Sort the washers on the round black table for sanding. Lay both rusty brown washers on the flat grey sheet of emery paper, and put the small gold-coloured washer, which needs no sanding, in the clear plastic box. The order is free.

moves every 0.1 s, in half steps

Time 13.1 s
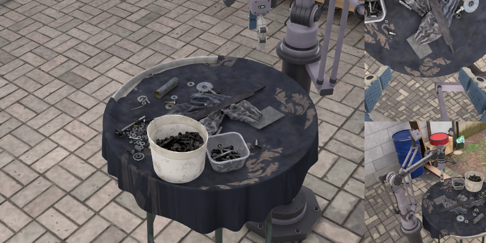C540 R544693574501600500488500599106

hold
R489512509500496500500
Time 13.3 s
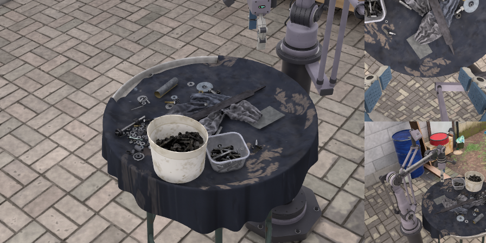C540 R543693574501600500488500599106

R472534521500488502500
R459548532498480502500
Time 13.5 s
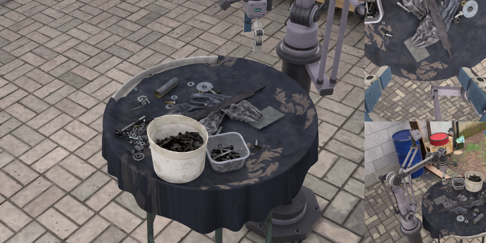C540 R540698577500600499482501598106

R454552536498470504500
R452554536498466504500
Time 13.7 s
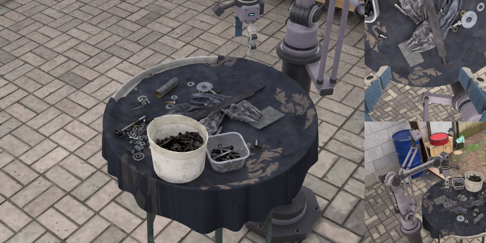C540 R535704581499600498470502595106

R452554536498464504460
R452554538498464504460
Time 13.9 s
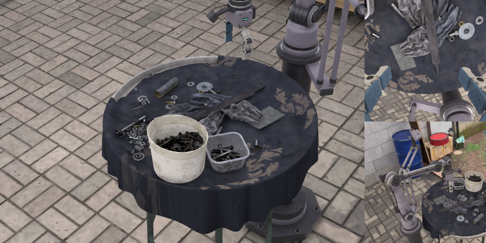C540 R530710585498600496458502591103

R452554538497464506460
R450556535497464506460
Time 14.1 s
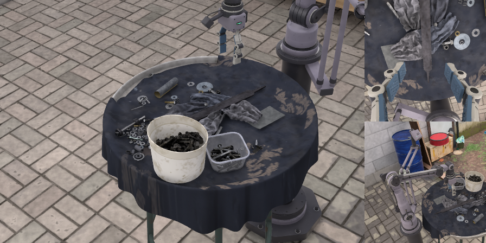C540 R524716589497600495446503584057

R452556536497464506460
R454556536500464504467
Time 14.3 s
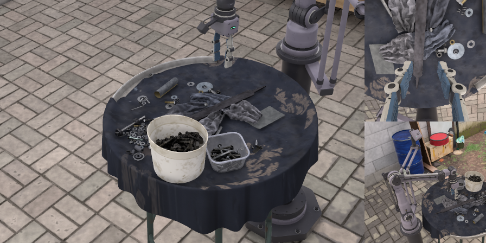C540 R519722593496600493435503576033

R454556536500464504500
R455558534498464504500
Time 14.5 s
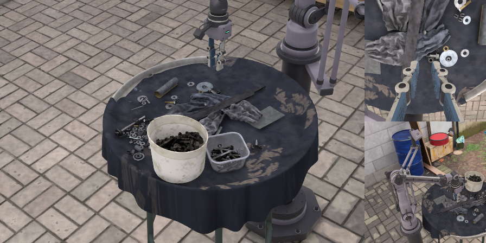C540 R514728596496600492425502566022

R457560534497464506500
R457562532497464506500
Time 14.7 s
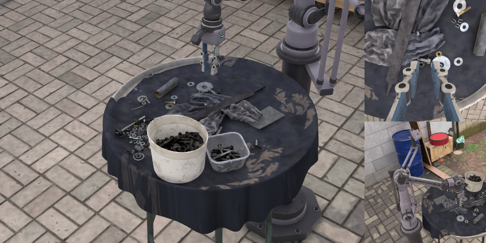C540 R511733599495599490419502558022

R459564530498464504500
R465562525498470504500
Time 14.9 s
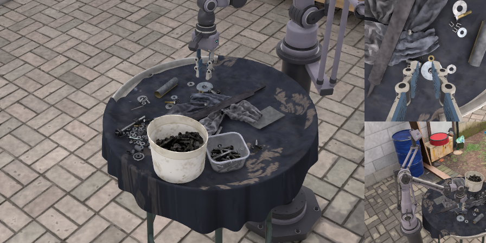C540 R505742603495599488410501544022

R474558522500476504500
R483540514500486502500
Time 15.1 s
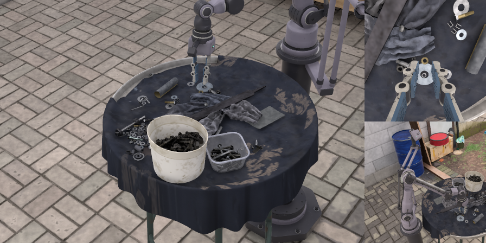C540 R503748605495599487407500537022

R493518505
hold
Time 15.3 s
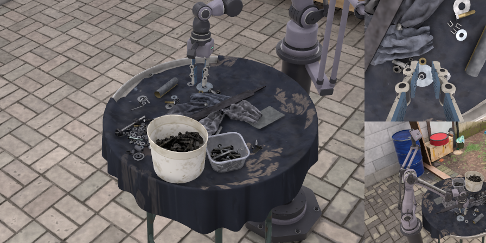C540 R503749605495599487407500536022

hold
R500500498
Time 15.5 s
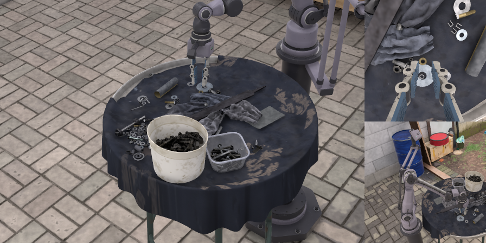C540 R503749605495599487407500536022

R501516494502498500500
R503532490
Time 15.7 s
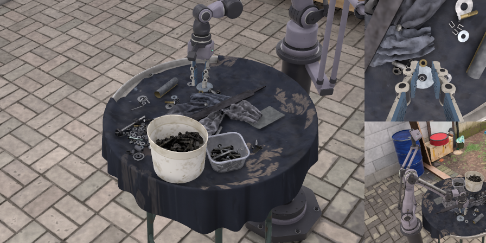C540 R503751604495599487406500535022

R503536492500498500500
R500532498
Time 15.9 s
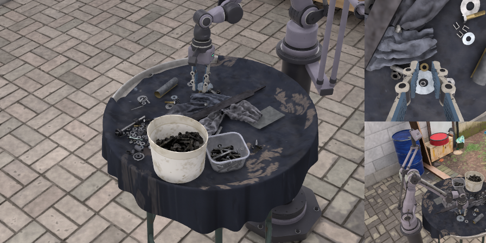C540 R503755604495599487406500535022

R500526500
R500518500
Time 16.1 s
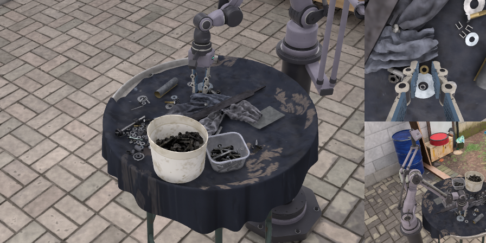C540 R503757604495599487406500535022

hold
hold
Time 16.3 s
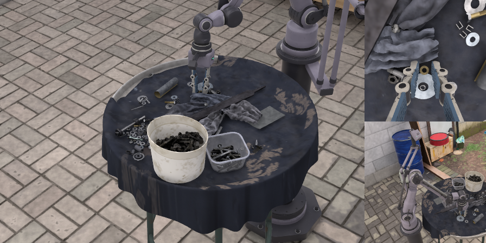C540 R503758604495599487406500535022

R500504500500500500491
hold
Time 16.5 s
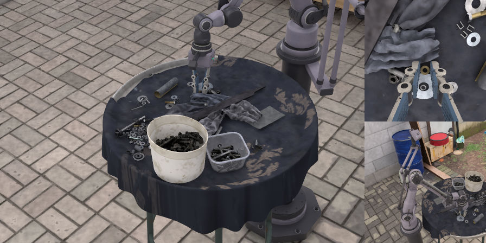C540 R503758604496599487406501535017

hold
hold
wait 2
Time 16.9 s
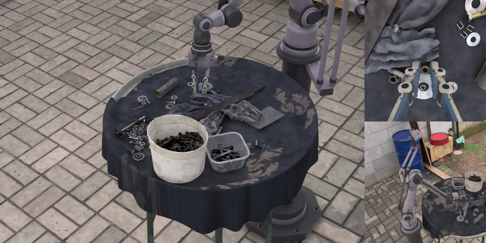C540 R503758604496599487406501535016

R498476500500504502500
R500446496500508502500
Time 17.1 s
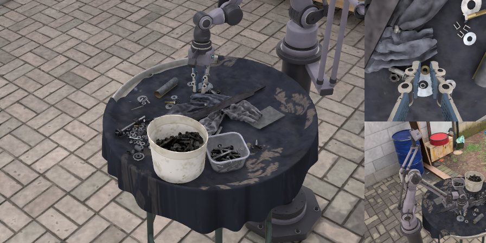C540 R503754604495599487407500537016

R508422481500518500500
R512414461500528500500
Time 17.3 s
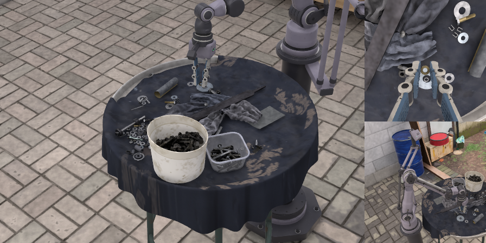C540 R504745601494599488410500544016

R520432434500532502500
R529460408500532502500
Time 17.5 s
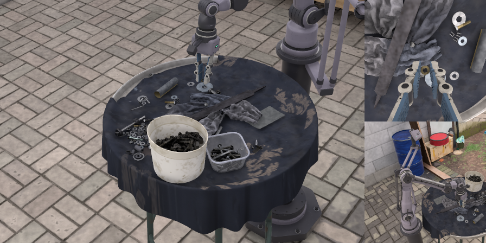C540 R505740596493599489414500552016

R534482393500532500500
R537494389498532500500
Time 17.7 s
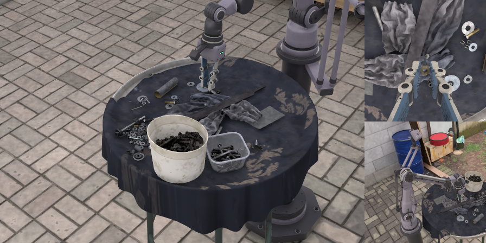C540 R510738581491599491423499564016

R534500391498534500500
R534500391498534500500
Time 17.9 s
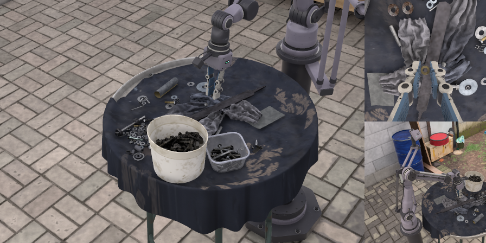C540 R514738570490599492432499573016

R534500391498532500500
R536500391498532500500
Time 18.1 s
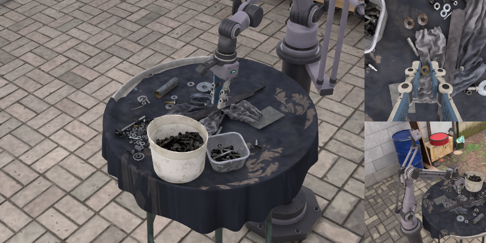C540 R517738561489599493439499579016

R534500393498532500500
R534500393498532500500
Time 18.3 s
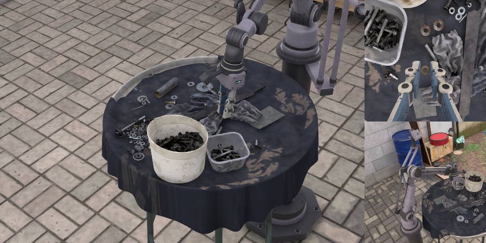C540 R521738546488599495452499588016

R534500393498532500500
R534500397498532502500
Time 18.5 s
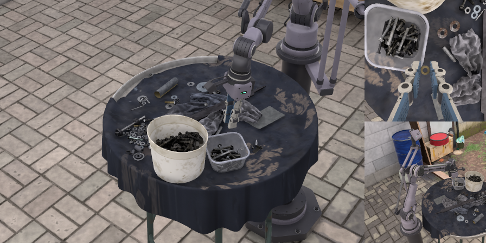C540 R524738537487599496460499592016

R530500412498524502500
R523500432498516500500
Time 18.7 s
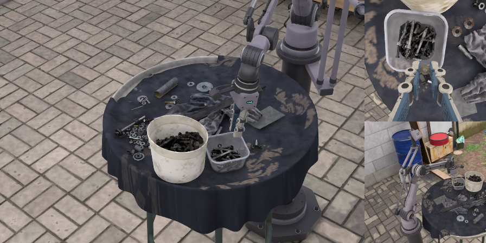C540 R528738526486599497470499595016

R512500463498508500500
hold
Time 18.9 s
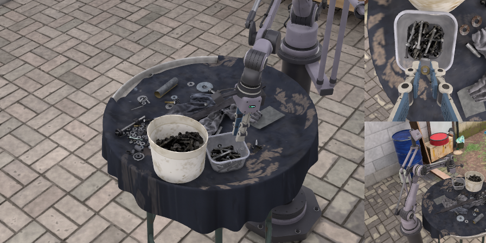C540 R529738523486599497473499596016

R500500500
hold
R498502500
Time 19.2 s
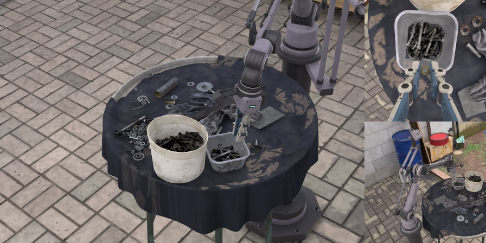C540 R529738523486599497473499596016

R492518501500500498500
R486532501498502498500
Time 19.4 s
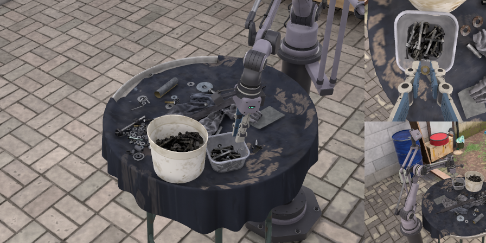C540 R528739523487599497473500596016

R490534501
R496528500
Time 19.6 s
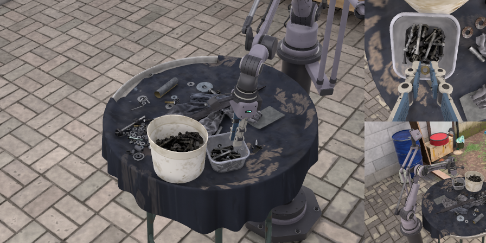C540 R527743523487599496473501596016

R500520500
R500512500500500500510
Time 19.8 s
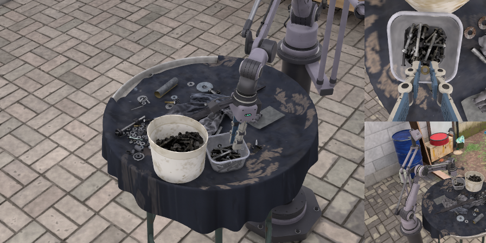C540 R527745523487599496473501596016

R500506500500500500505
hold
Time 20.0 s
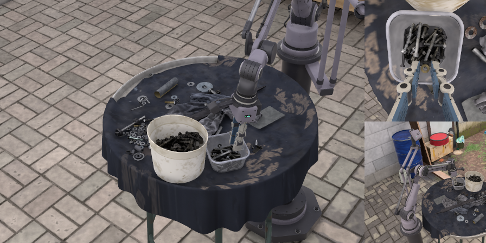C540 R527746523487599496473501596021

hold
hold
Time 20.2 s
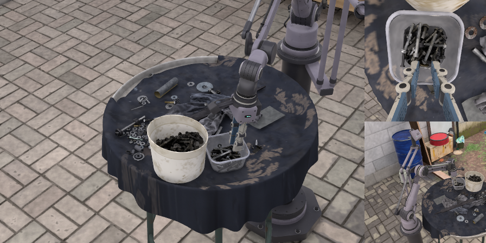C540 R527746523487599496473501596021

hold
R502472500500506496500
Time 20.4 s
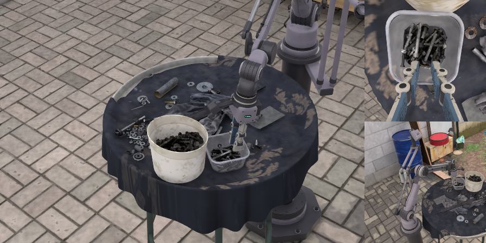C540 R527746523487599496474501597021

R502446500499514494500
R500436500497522490500
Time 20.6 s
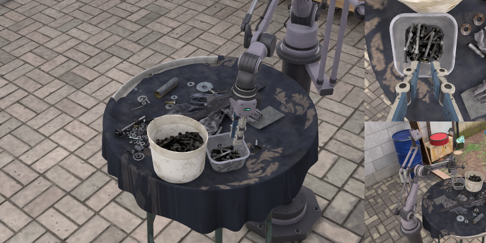C540 R527739523490599496480502598021

R500438502495530485500
R493438507495534485500
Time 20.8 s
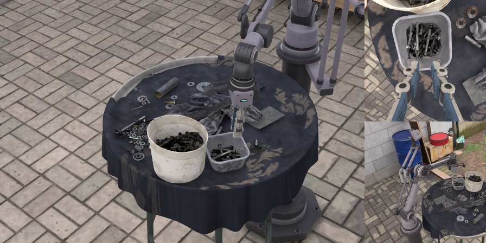C540 R527734523494600496489504599021

R487444513495532485510
R476456524494532483500
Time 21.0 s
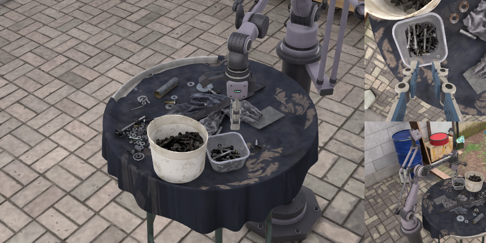C540 R526727524499600495501505600023

R465470533494534483500
R458486538495534485500
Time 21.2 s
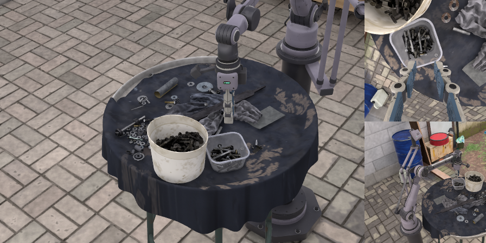C540 R522724527504600492515507599031

R456496540495532485500
R454502542496532484500
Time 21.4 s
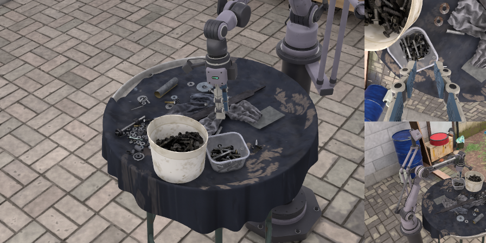C540 R518723532509599490527508596031

R456508542496532484500
R463524535495532485500
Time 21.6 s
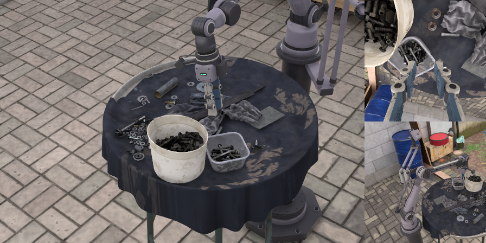C540 R512724537514598486542507591031

R469540527495532485500
R480552516495532485500
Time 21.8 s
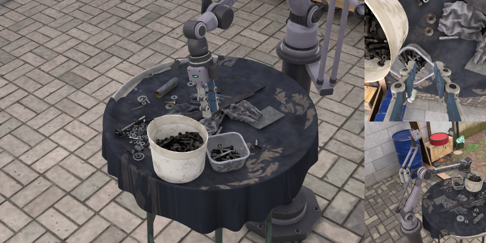C540 R509728539517597483550506586031

R489558507495532485500
R498562502496534484500
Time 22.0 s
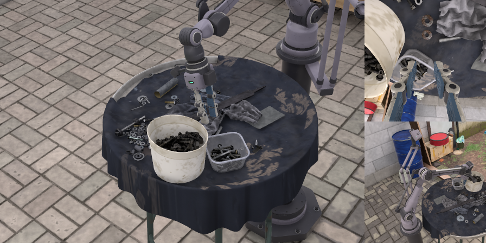C540 R508736540521595478563504577031

R500562500496532484500
R500560498497526488500
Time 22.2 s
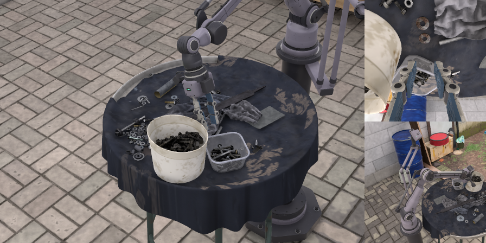C540 R508741540523594474570502571031

R500554498497520492500
R500532500498510496500
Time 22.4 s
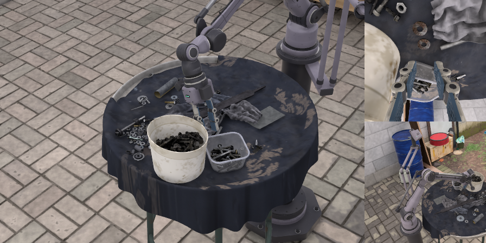C540 R508748540524593471576500564031

hold
R500500500
R500500500
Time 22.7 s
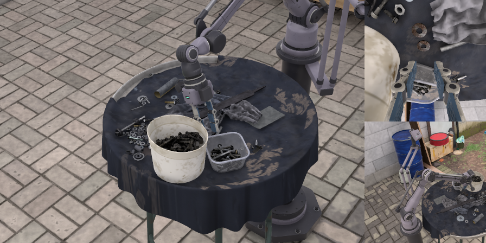C540 R508748540525593471576500564031

R500504500500500500500
R494518501
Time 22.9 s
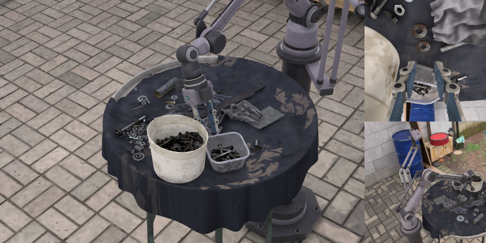C540 R508749540525593471577500564031

R490532501
R492536501500500502500
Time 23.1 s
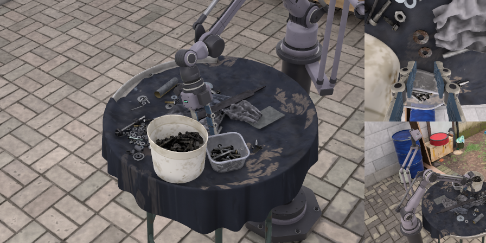C540 R507753540525593471577500564031

R498532500
R500524500
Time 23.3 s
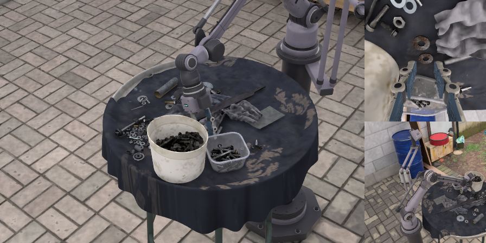C540 R507756540524593471577500564031

R500516500
R500510500
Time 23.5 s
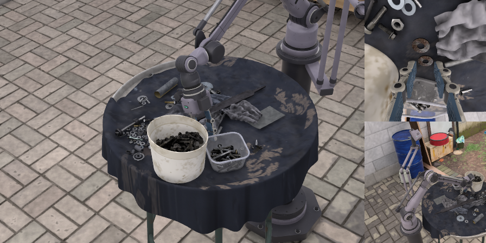C540 R507757540524593471577500564031

R500506500
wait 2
R500506500500500500490
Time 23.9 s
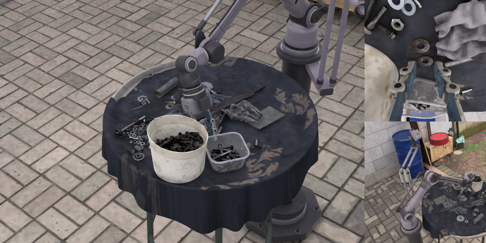C540 R507757540524593471577500564031

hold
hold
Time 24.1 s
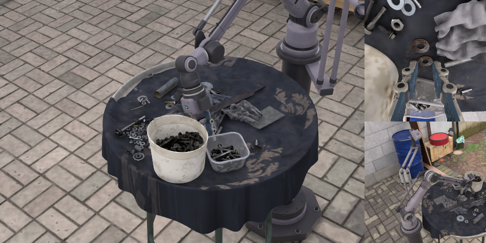C540 R507757540524593471577500564024

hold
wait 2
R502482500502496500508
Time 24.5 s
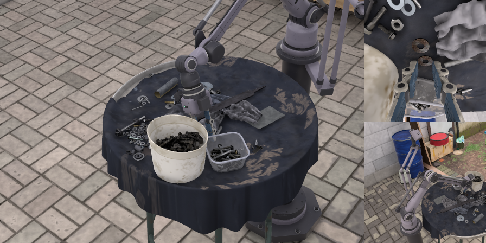C540 R507757540524593471577500564024

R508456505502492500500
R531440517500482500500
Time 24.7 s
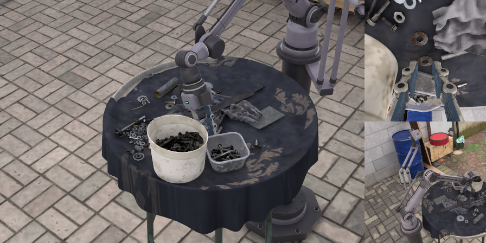C540 R508751541525593473574500568025

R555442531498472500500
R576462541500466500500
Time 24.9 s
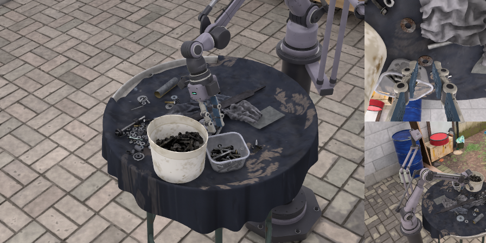C540 R515745545528593475565501576025

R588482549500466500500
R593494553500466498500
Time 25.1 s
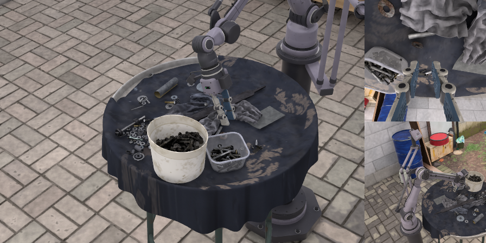C540 R525744551531593479555501583022

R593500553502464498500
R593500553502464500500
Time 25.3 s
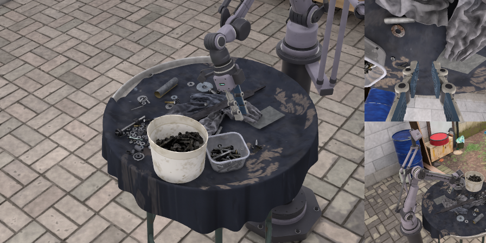C540 R535744557533593484543500590022

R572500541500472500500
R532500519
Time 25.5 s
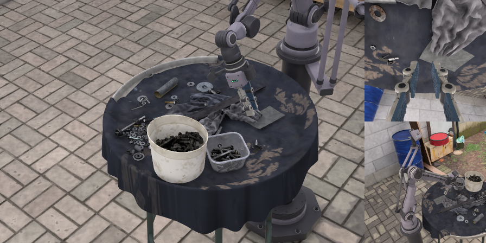C540 R542744561534593486535501594022

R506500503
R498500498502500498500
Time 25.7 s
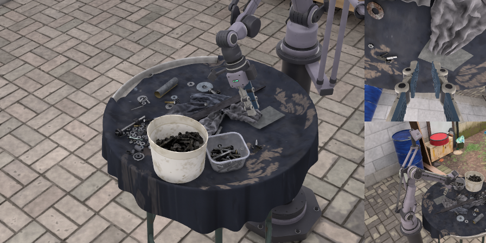C540 R542744561535593486535501594022

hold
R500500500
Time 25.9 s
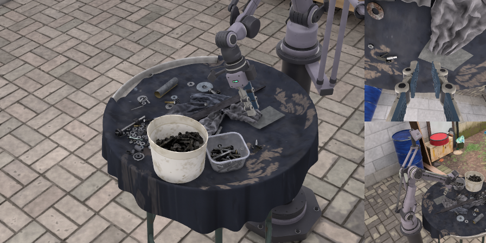C540 R542744560535593487535500594022

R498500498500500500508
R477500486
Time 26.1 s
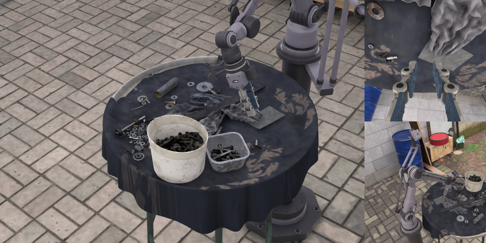C540 R542744560535593487535500594027

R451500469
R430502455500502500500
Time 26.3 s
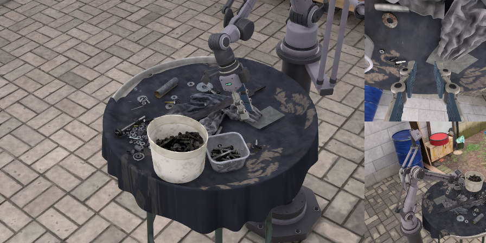C540 R535744556535593487535500594030

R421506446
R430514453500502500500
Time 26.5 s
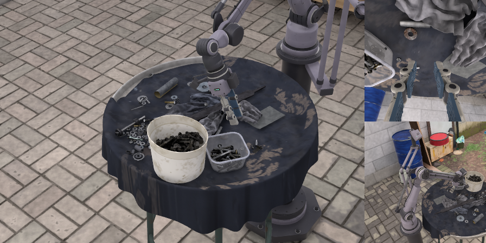C540 R526745550535593487536500593030

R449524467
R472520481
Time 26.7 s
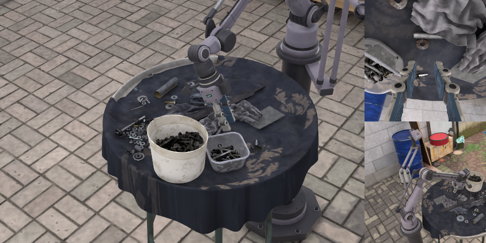C540 R523747548535593487536499593030

R489508493
hold
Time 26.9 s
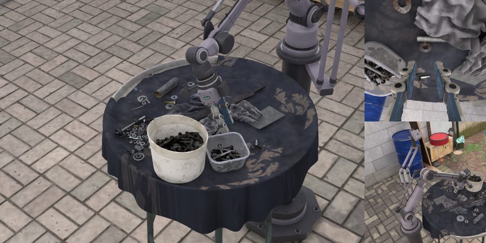C540 R521748547535593487536500593030

hold
R500518500
R498534500498502502500
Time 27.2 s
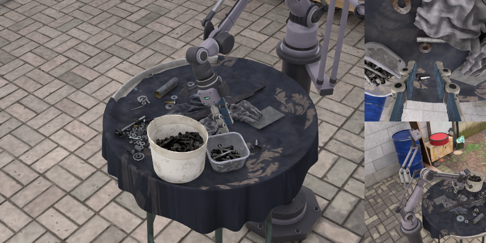C540 R521750547535593487536500593030

R498538500
R500532500
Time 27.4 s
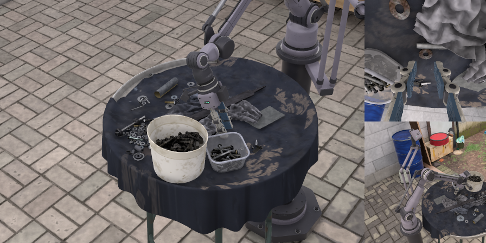C540 R521753547534593486537501593030

R500524500
R500518500
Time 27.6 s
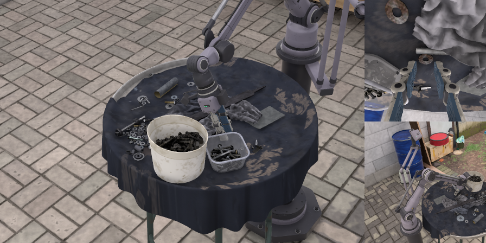C540 R521757547534593485537501593030

hold
R500504500
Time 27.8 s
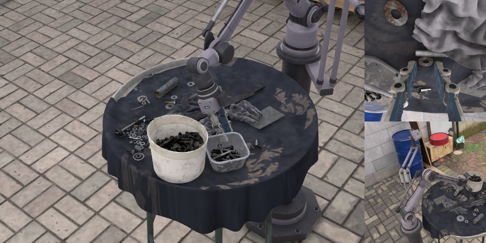C540 R521757547534593486537501593030

hold
R500504500500500500500
R500504500500500500492
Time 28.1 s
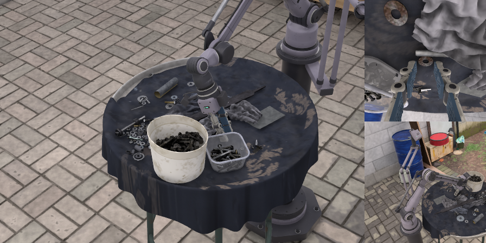C540 R521757547534593486537501593030

hold
hold
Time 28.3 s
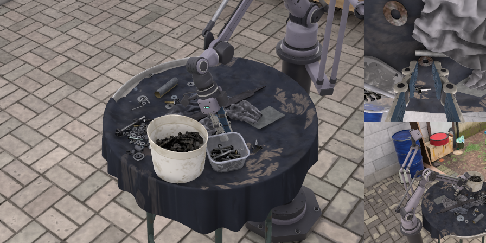C540 R521757547535593486537500593025

hold
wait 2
R502482500500498500500
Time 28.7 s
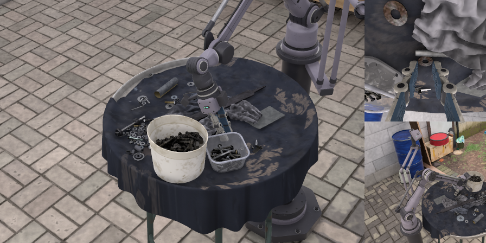C540 R521757547535593486537500593025

R508458505
R527442517500494500500
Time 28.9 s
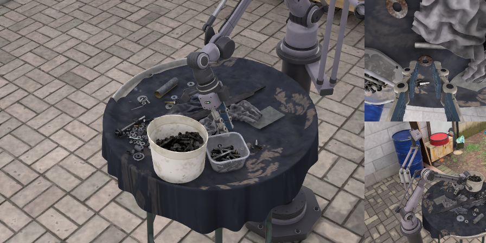C540 R522751548535593486536500593025

R548442529500488500500
R568460541500486500500
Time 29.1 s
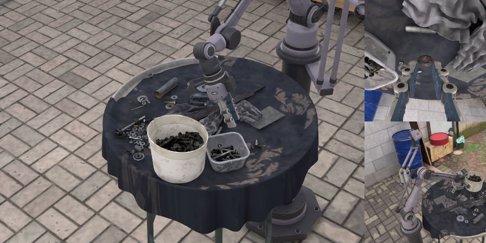C540 R528746551535593488531500595025

R580480550500486500500
R585494552500486500500
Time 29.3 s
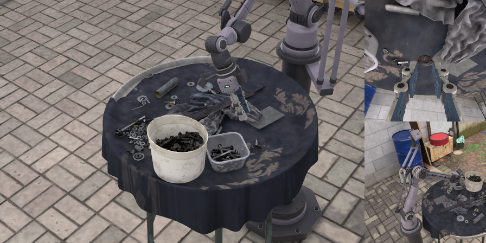C540 R537744557535593490526501597025

R587500553500486500500
R585506552500488498500
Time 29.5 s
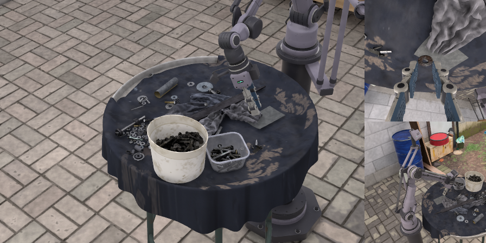C540 R547744563536593491521501598025

R578512550500488498500
R559522536500490498500
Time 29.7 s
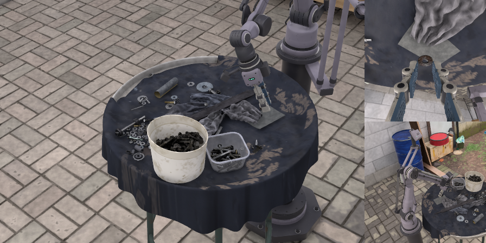C540 R555746568536593493517501599025

R538530522502494500500
R517522510502496500500
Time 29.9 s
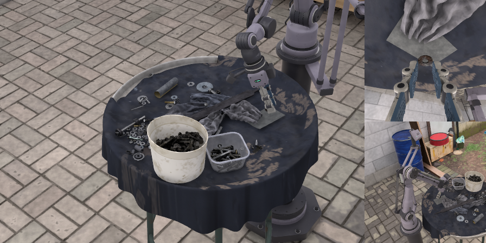C540 R558749570536593494515501599025

hold
R500502500
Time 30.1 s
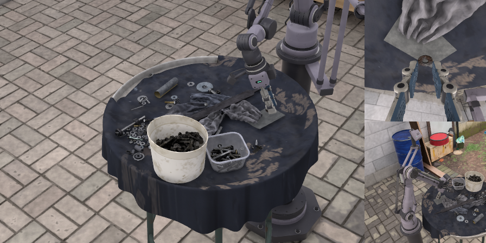C540 R558750570537593494515500599025

R500500500
R498502500
R494514499500500498500
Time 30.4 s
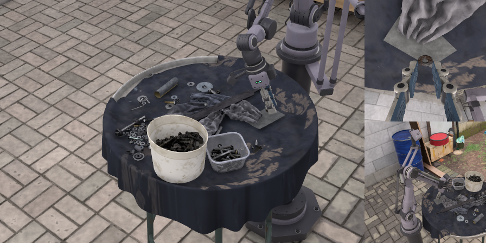C540 R558750570537593494515500599025

R490528499
R492530499
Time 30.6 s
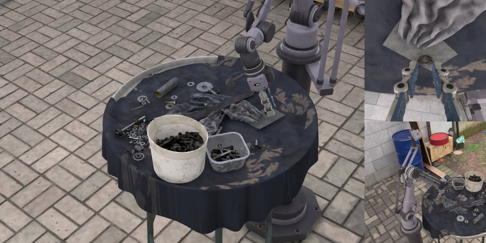C540 R557753570537593494514500599025

R498524502
R500516500
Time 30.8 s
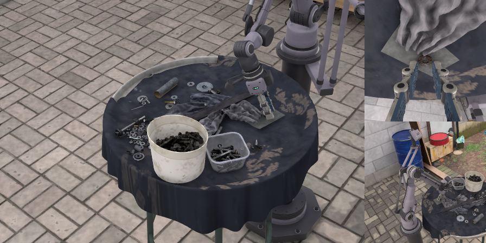C540 R557755570537593494514500599025

R500510500500500500506
hold
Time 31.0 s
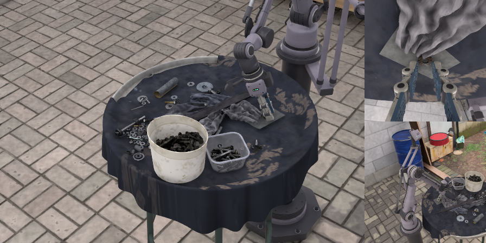C540 R557757570537593494514500599026

hold
hold
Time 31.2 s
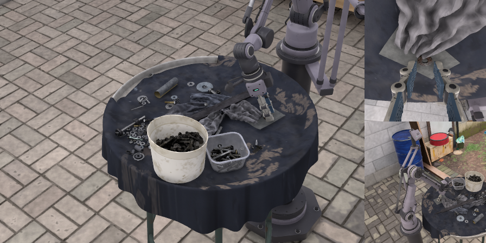C540 R557757570538593494514500599031

hold
hold
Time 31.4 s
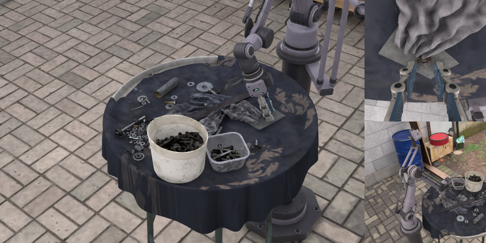C540 R557757570537593494514500599031

R494470497499496506500
R486440495497490514500
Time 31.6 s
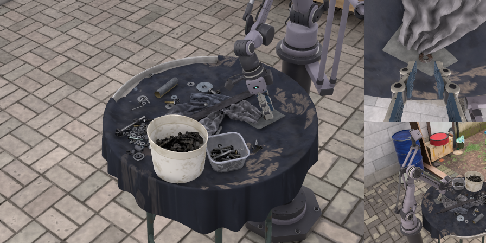C540 R556753570535594495512501599031

R467436487496484522500
R446448479496480526500
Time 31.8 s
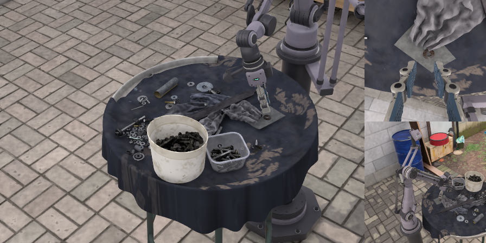C540 R552746568527596495506503600031

R428468471495478528500
R421486466495476530500
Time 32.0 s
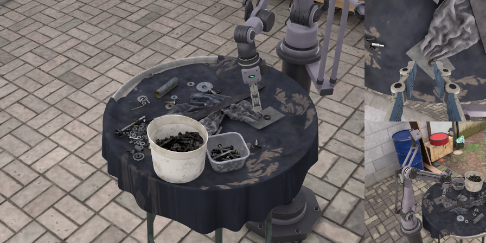C540 R546744565520598495499505600031

R419496464495476532500
R419500466495476532500
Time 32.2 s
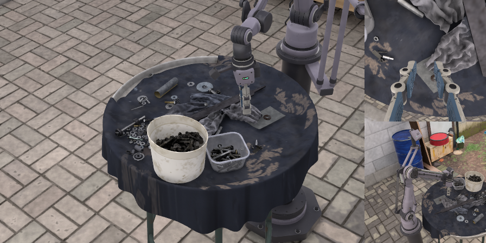C540 R535743561506600494487506599031

R417502466495478530500
R417500466495478530500
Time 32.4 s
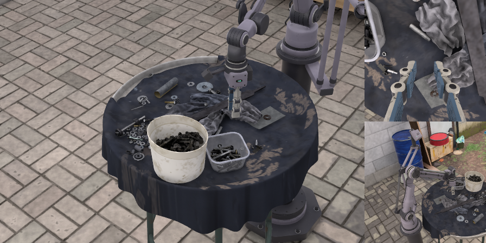C540 R526743557496600493478506597031

R419500464495476530500
R419500464495476532500
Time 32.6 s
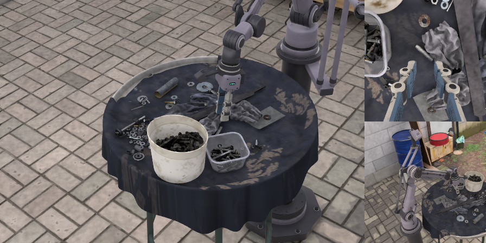C540 R517743553486599490469505595031

R419502466493478531500
R421508466493478529500
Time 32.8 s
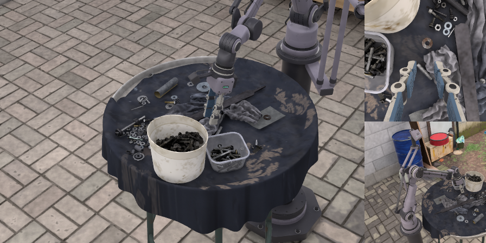C540 R510743550478597487463504593031

R436522472496482524500
R454532480496488518500
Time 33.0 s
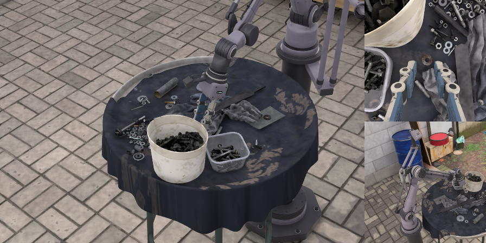C540 R502746546470594483455501589031

R475522490499494510500
R492508497500498504500
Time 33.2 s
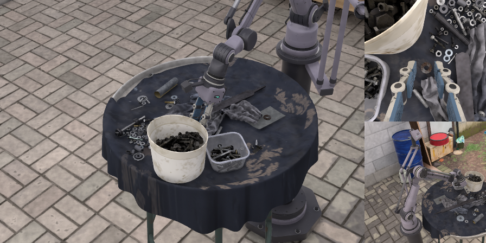C540 R500748546467593483453500588031

hold
hold
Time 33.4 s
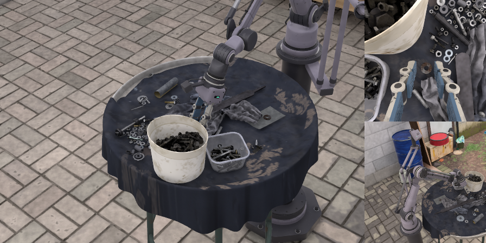C540 R500748546467593482453500588031

R502516502
R499534506500498500500
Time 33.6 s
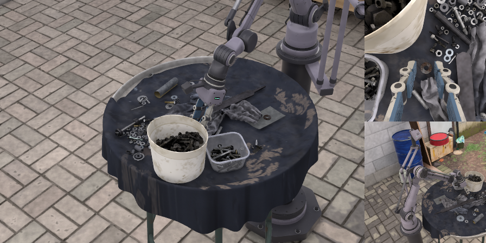C540 R500751546467593482453500588031

R500538504
R500532502
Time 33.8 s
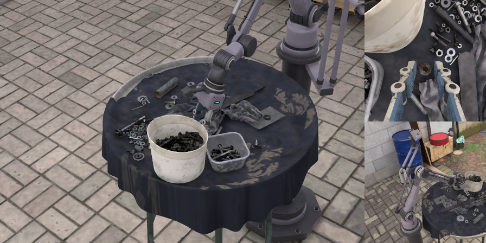C540 R500754546467593482452500588031

R500524500
R500518500
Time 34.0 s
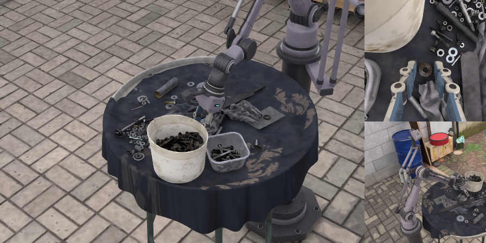C540 R500757546467593482452500588031

hold
R500502500
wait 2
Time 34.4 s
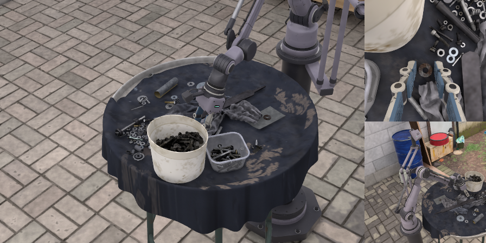C540 R500757546467593482452500588031

R500504500500500500491
R500506500
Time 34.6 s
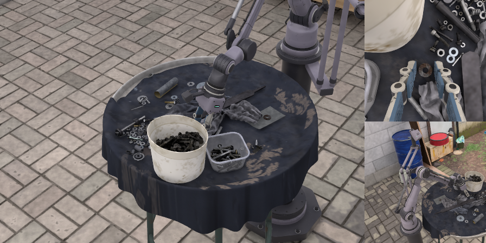C540 R500757546467593482452500588028

hold
hold
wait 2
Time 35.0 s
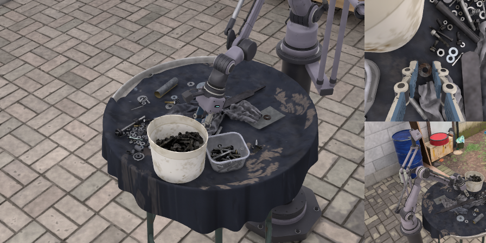C540 R500757546467593482452500588024

R502482500500498498500
R508456503500492498500
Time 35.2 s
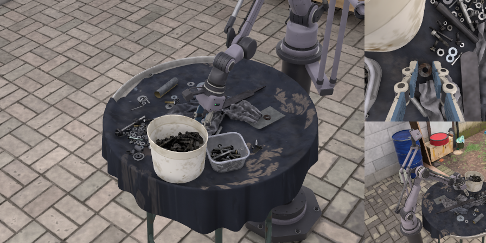C540 R500755546468593482451500587024

R529440515500480500500
R552440525500470502500
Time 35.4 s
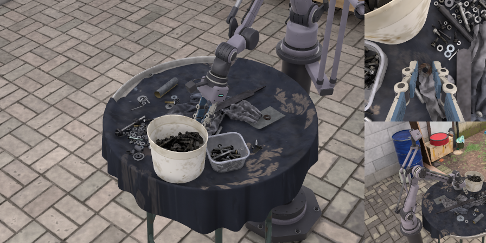C540 R504748549469593479444500583024

R573460533500466500500
R587482538500464500500
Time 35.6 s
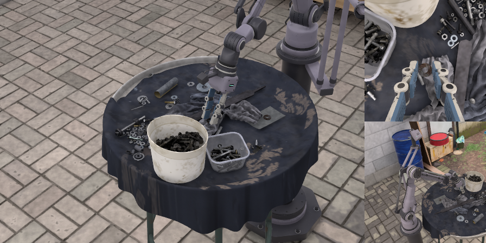C540 R513744552472593475433500575024

R592496543500462500500
R592500545500464500500
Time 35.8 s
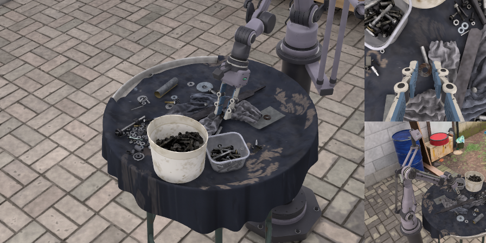C540 R523744557476593471423500564024

R592500543500464500500
R592500543502464498500
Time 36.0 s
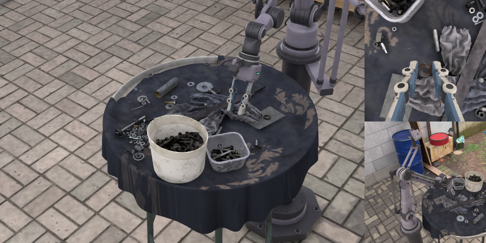C540 R530744561478592468417500556024

R590500543502464498500
R592502543500464500500
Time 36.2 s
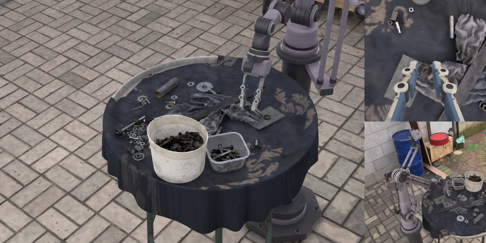C540 R543744567484593466409500542024

R592504543500464500500
R587510540500466498500
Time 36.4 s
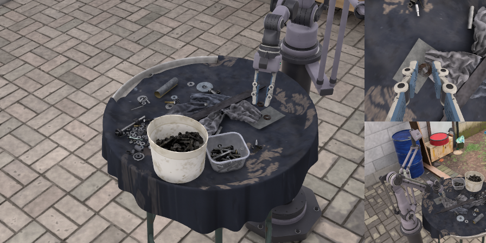C540 R550744570487593464405499532024

R565524532500474498500
R542532522500482498500
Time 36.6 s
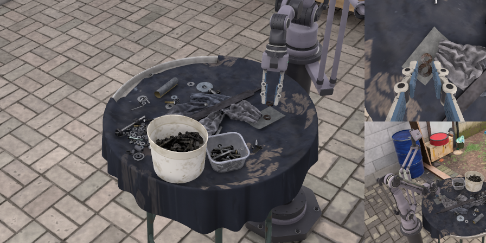C540 R559748575492592463402500521024

R521522508
hold
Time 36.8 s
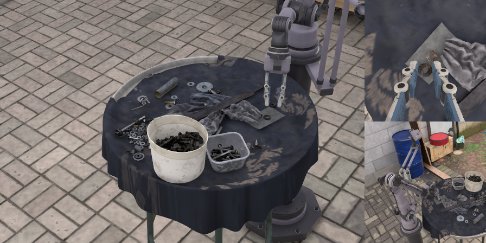C540 R561750575493593463402500518024

R500502500502500500500
hold
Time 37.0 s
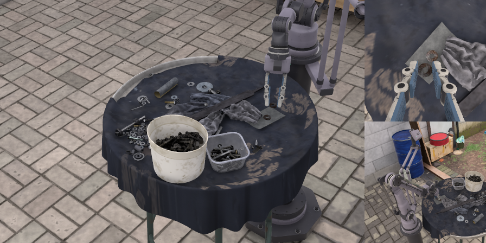C540 R561750575493593463402500518024

hold
R502516498
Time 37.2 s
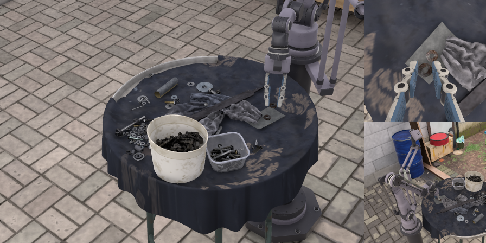C540 R561750576493593463402500518024

R502530498
R502530498
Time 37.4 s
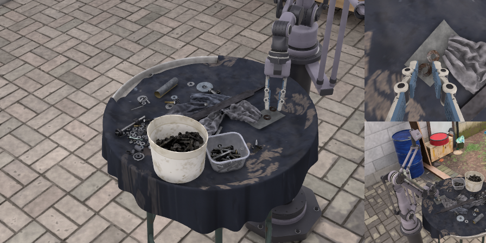C540 R561754575493593463402500518024

R502524498
R500516500
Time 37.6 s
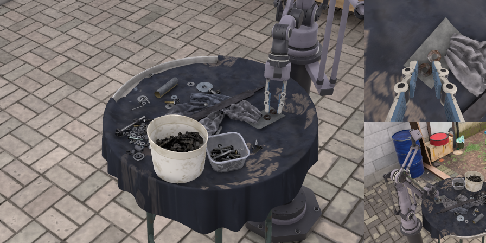C540 R561756575493593463402500518024

R500510500500500500507
hold
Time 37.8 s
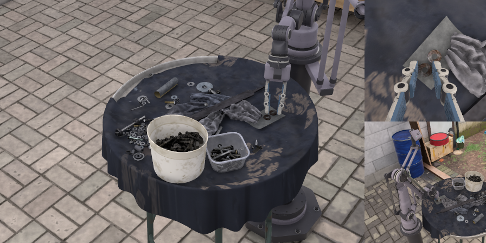C540 R561757575493593463402500518029

hold
R500500500
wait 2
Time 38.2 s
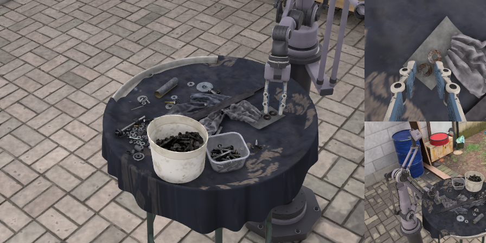C540 R561757575493593463402500518031

R500470500506500499500
R500440502512500497540
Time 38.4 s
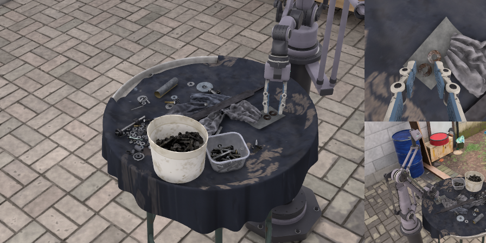C540 R561755575493593465402500518031

R502426504522500496540
R500422502529500495540
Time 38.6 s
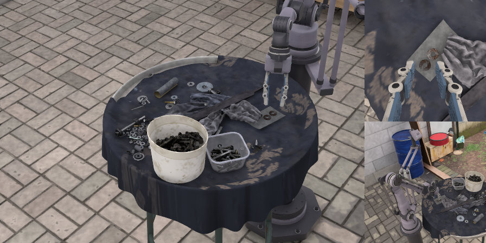C540 R561747575495596472402500518044

R500418504533500493540
R502418504533500493538
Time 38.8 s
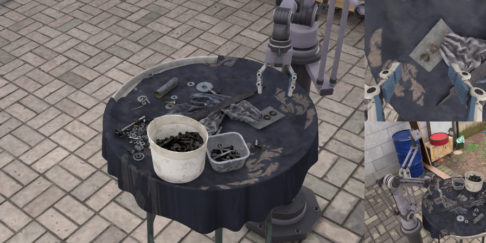C540 R561740576497598481402500518079

R502424504529500495500
R500434502520500496500
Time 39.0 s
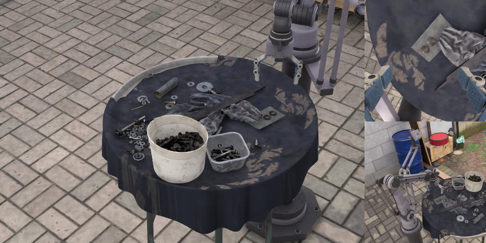C540 R561730576499600495402500518106

R500460502512500499500
R500486500
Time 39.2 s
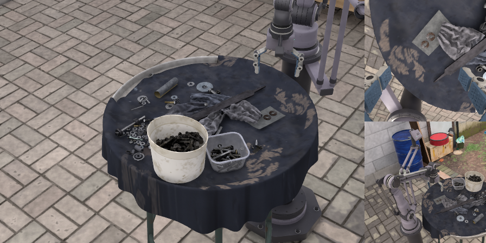C540 R561725576500600499402500518106

R500498500
hold
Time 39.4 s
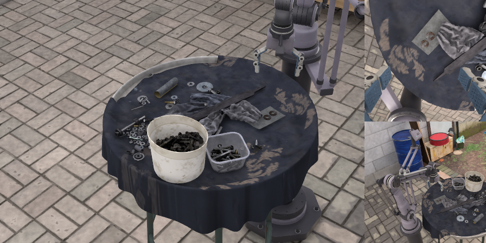C540 R561725576500600500402500518106

hold
hold
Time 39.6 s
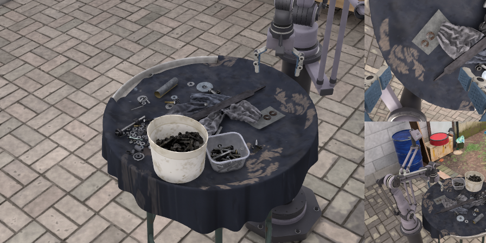C540 R561725576500600500402500518106

hold
hold
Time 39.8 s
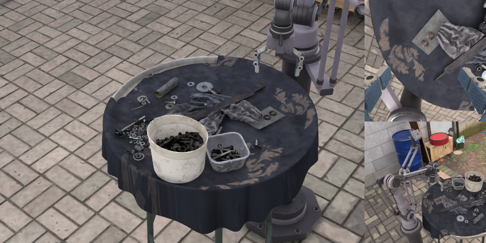C540 R561725576500600500402500518106

hold
hold
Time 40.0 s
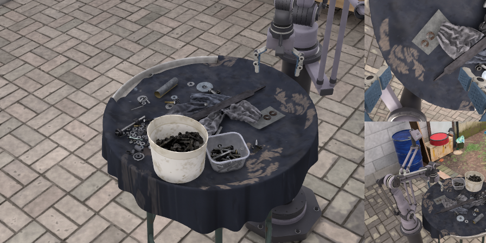C540 R561725576500600500402500518106

done
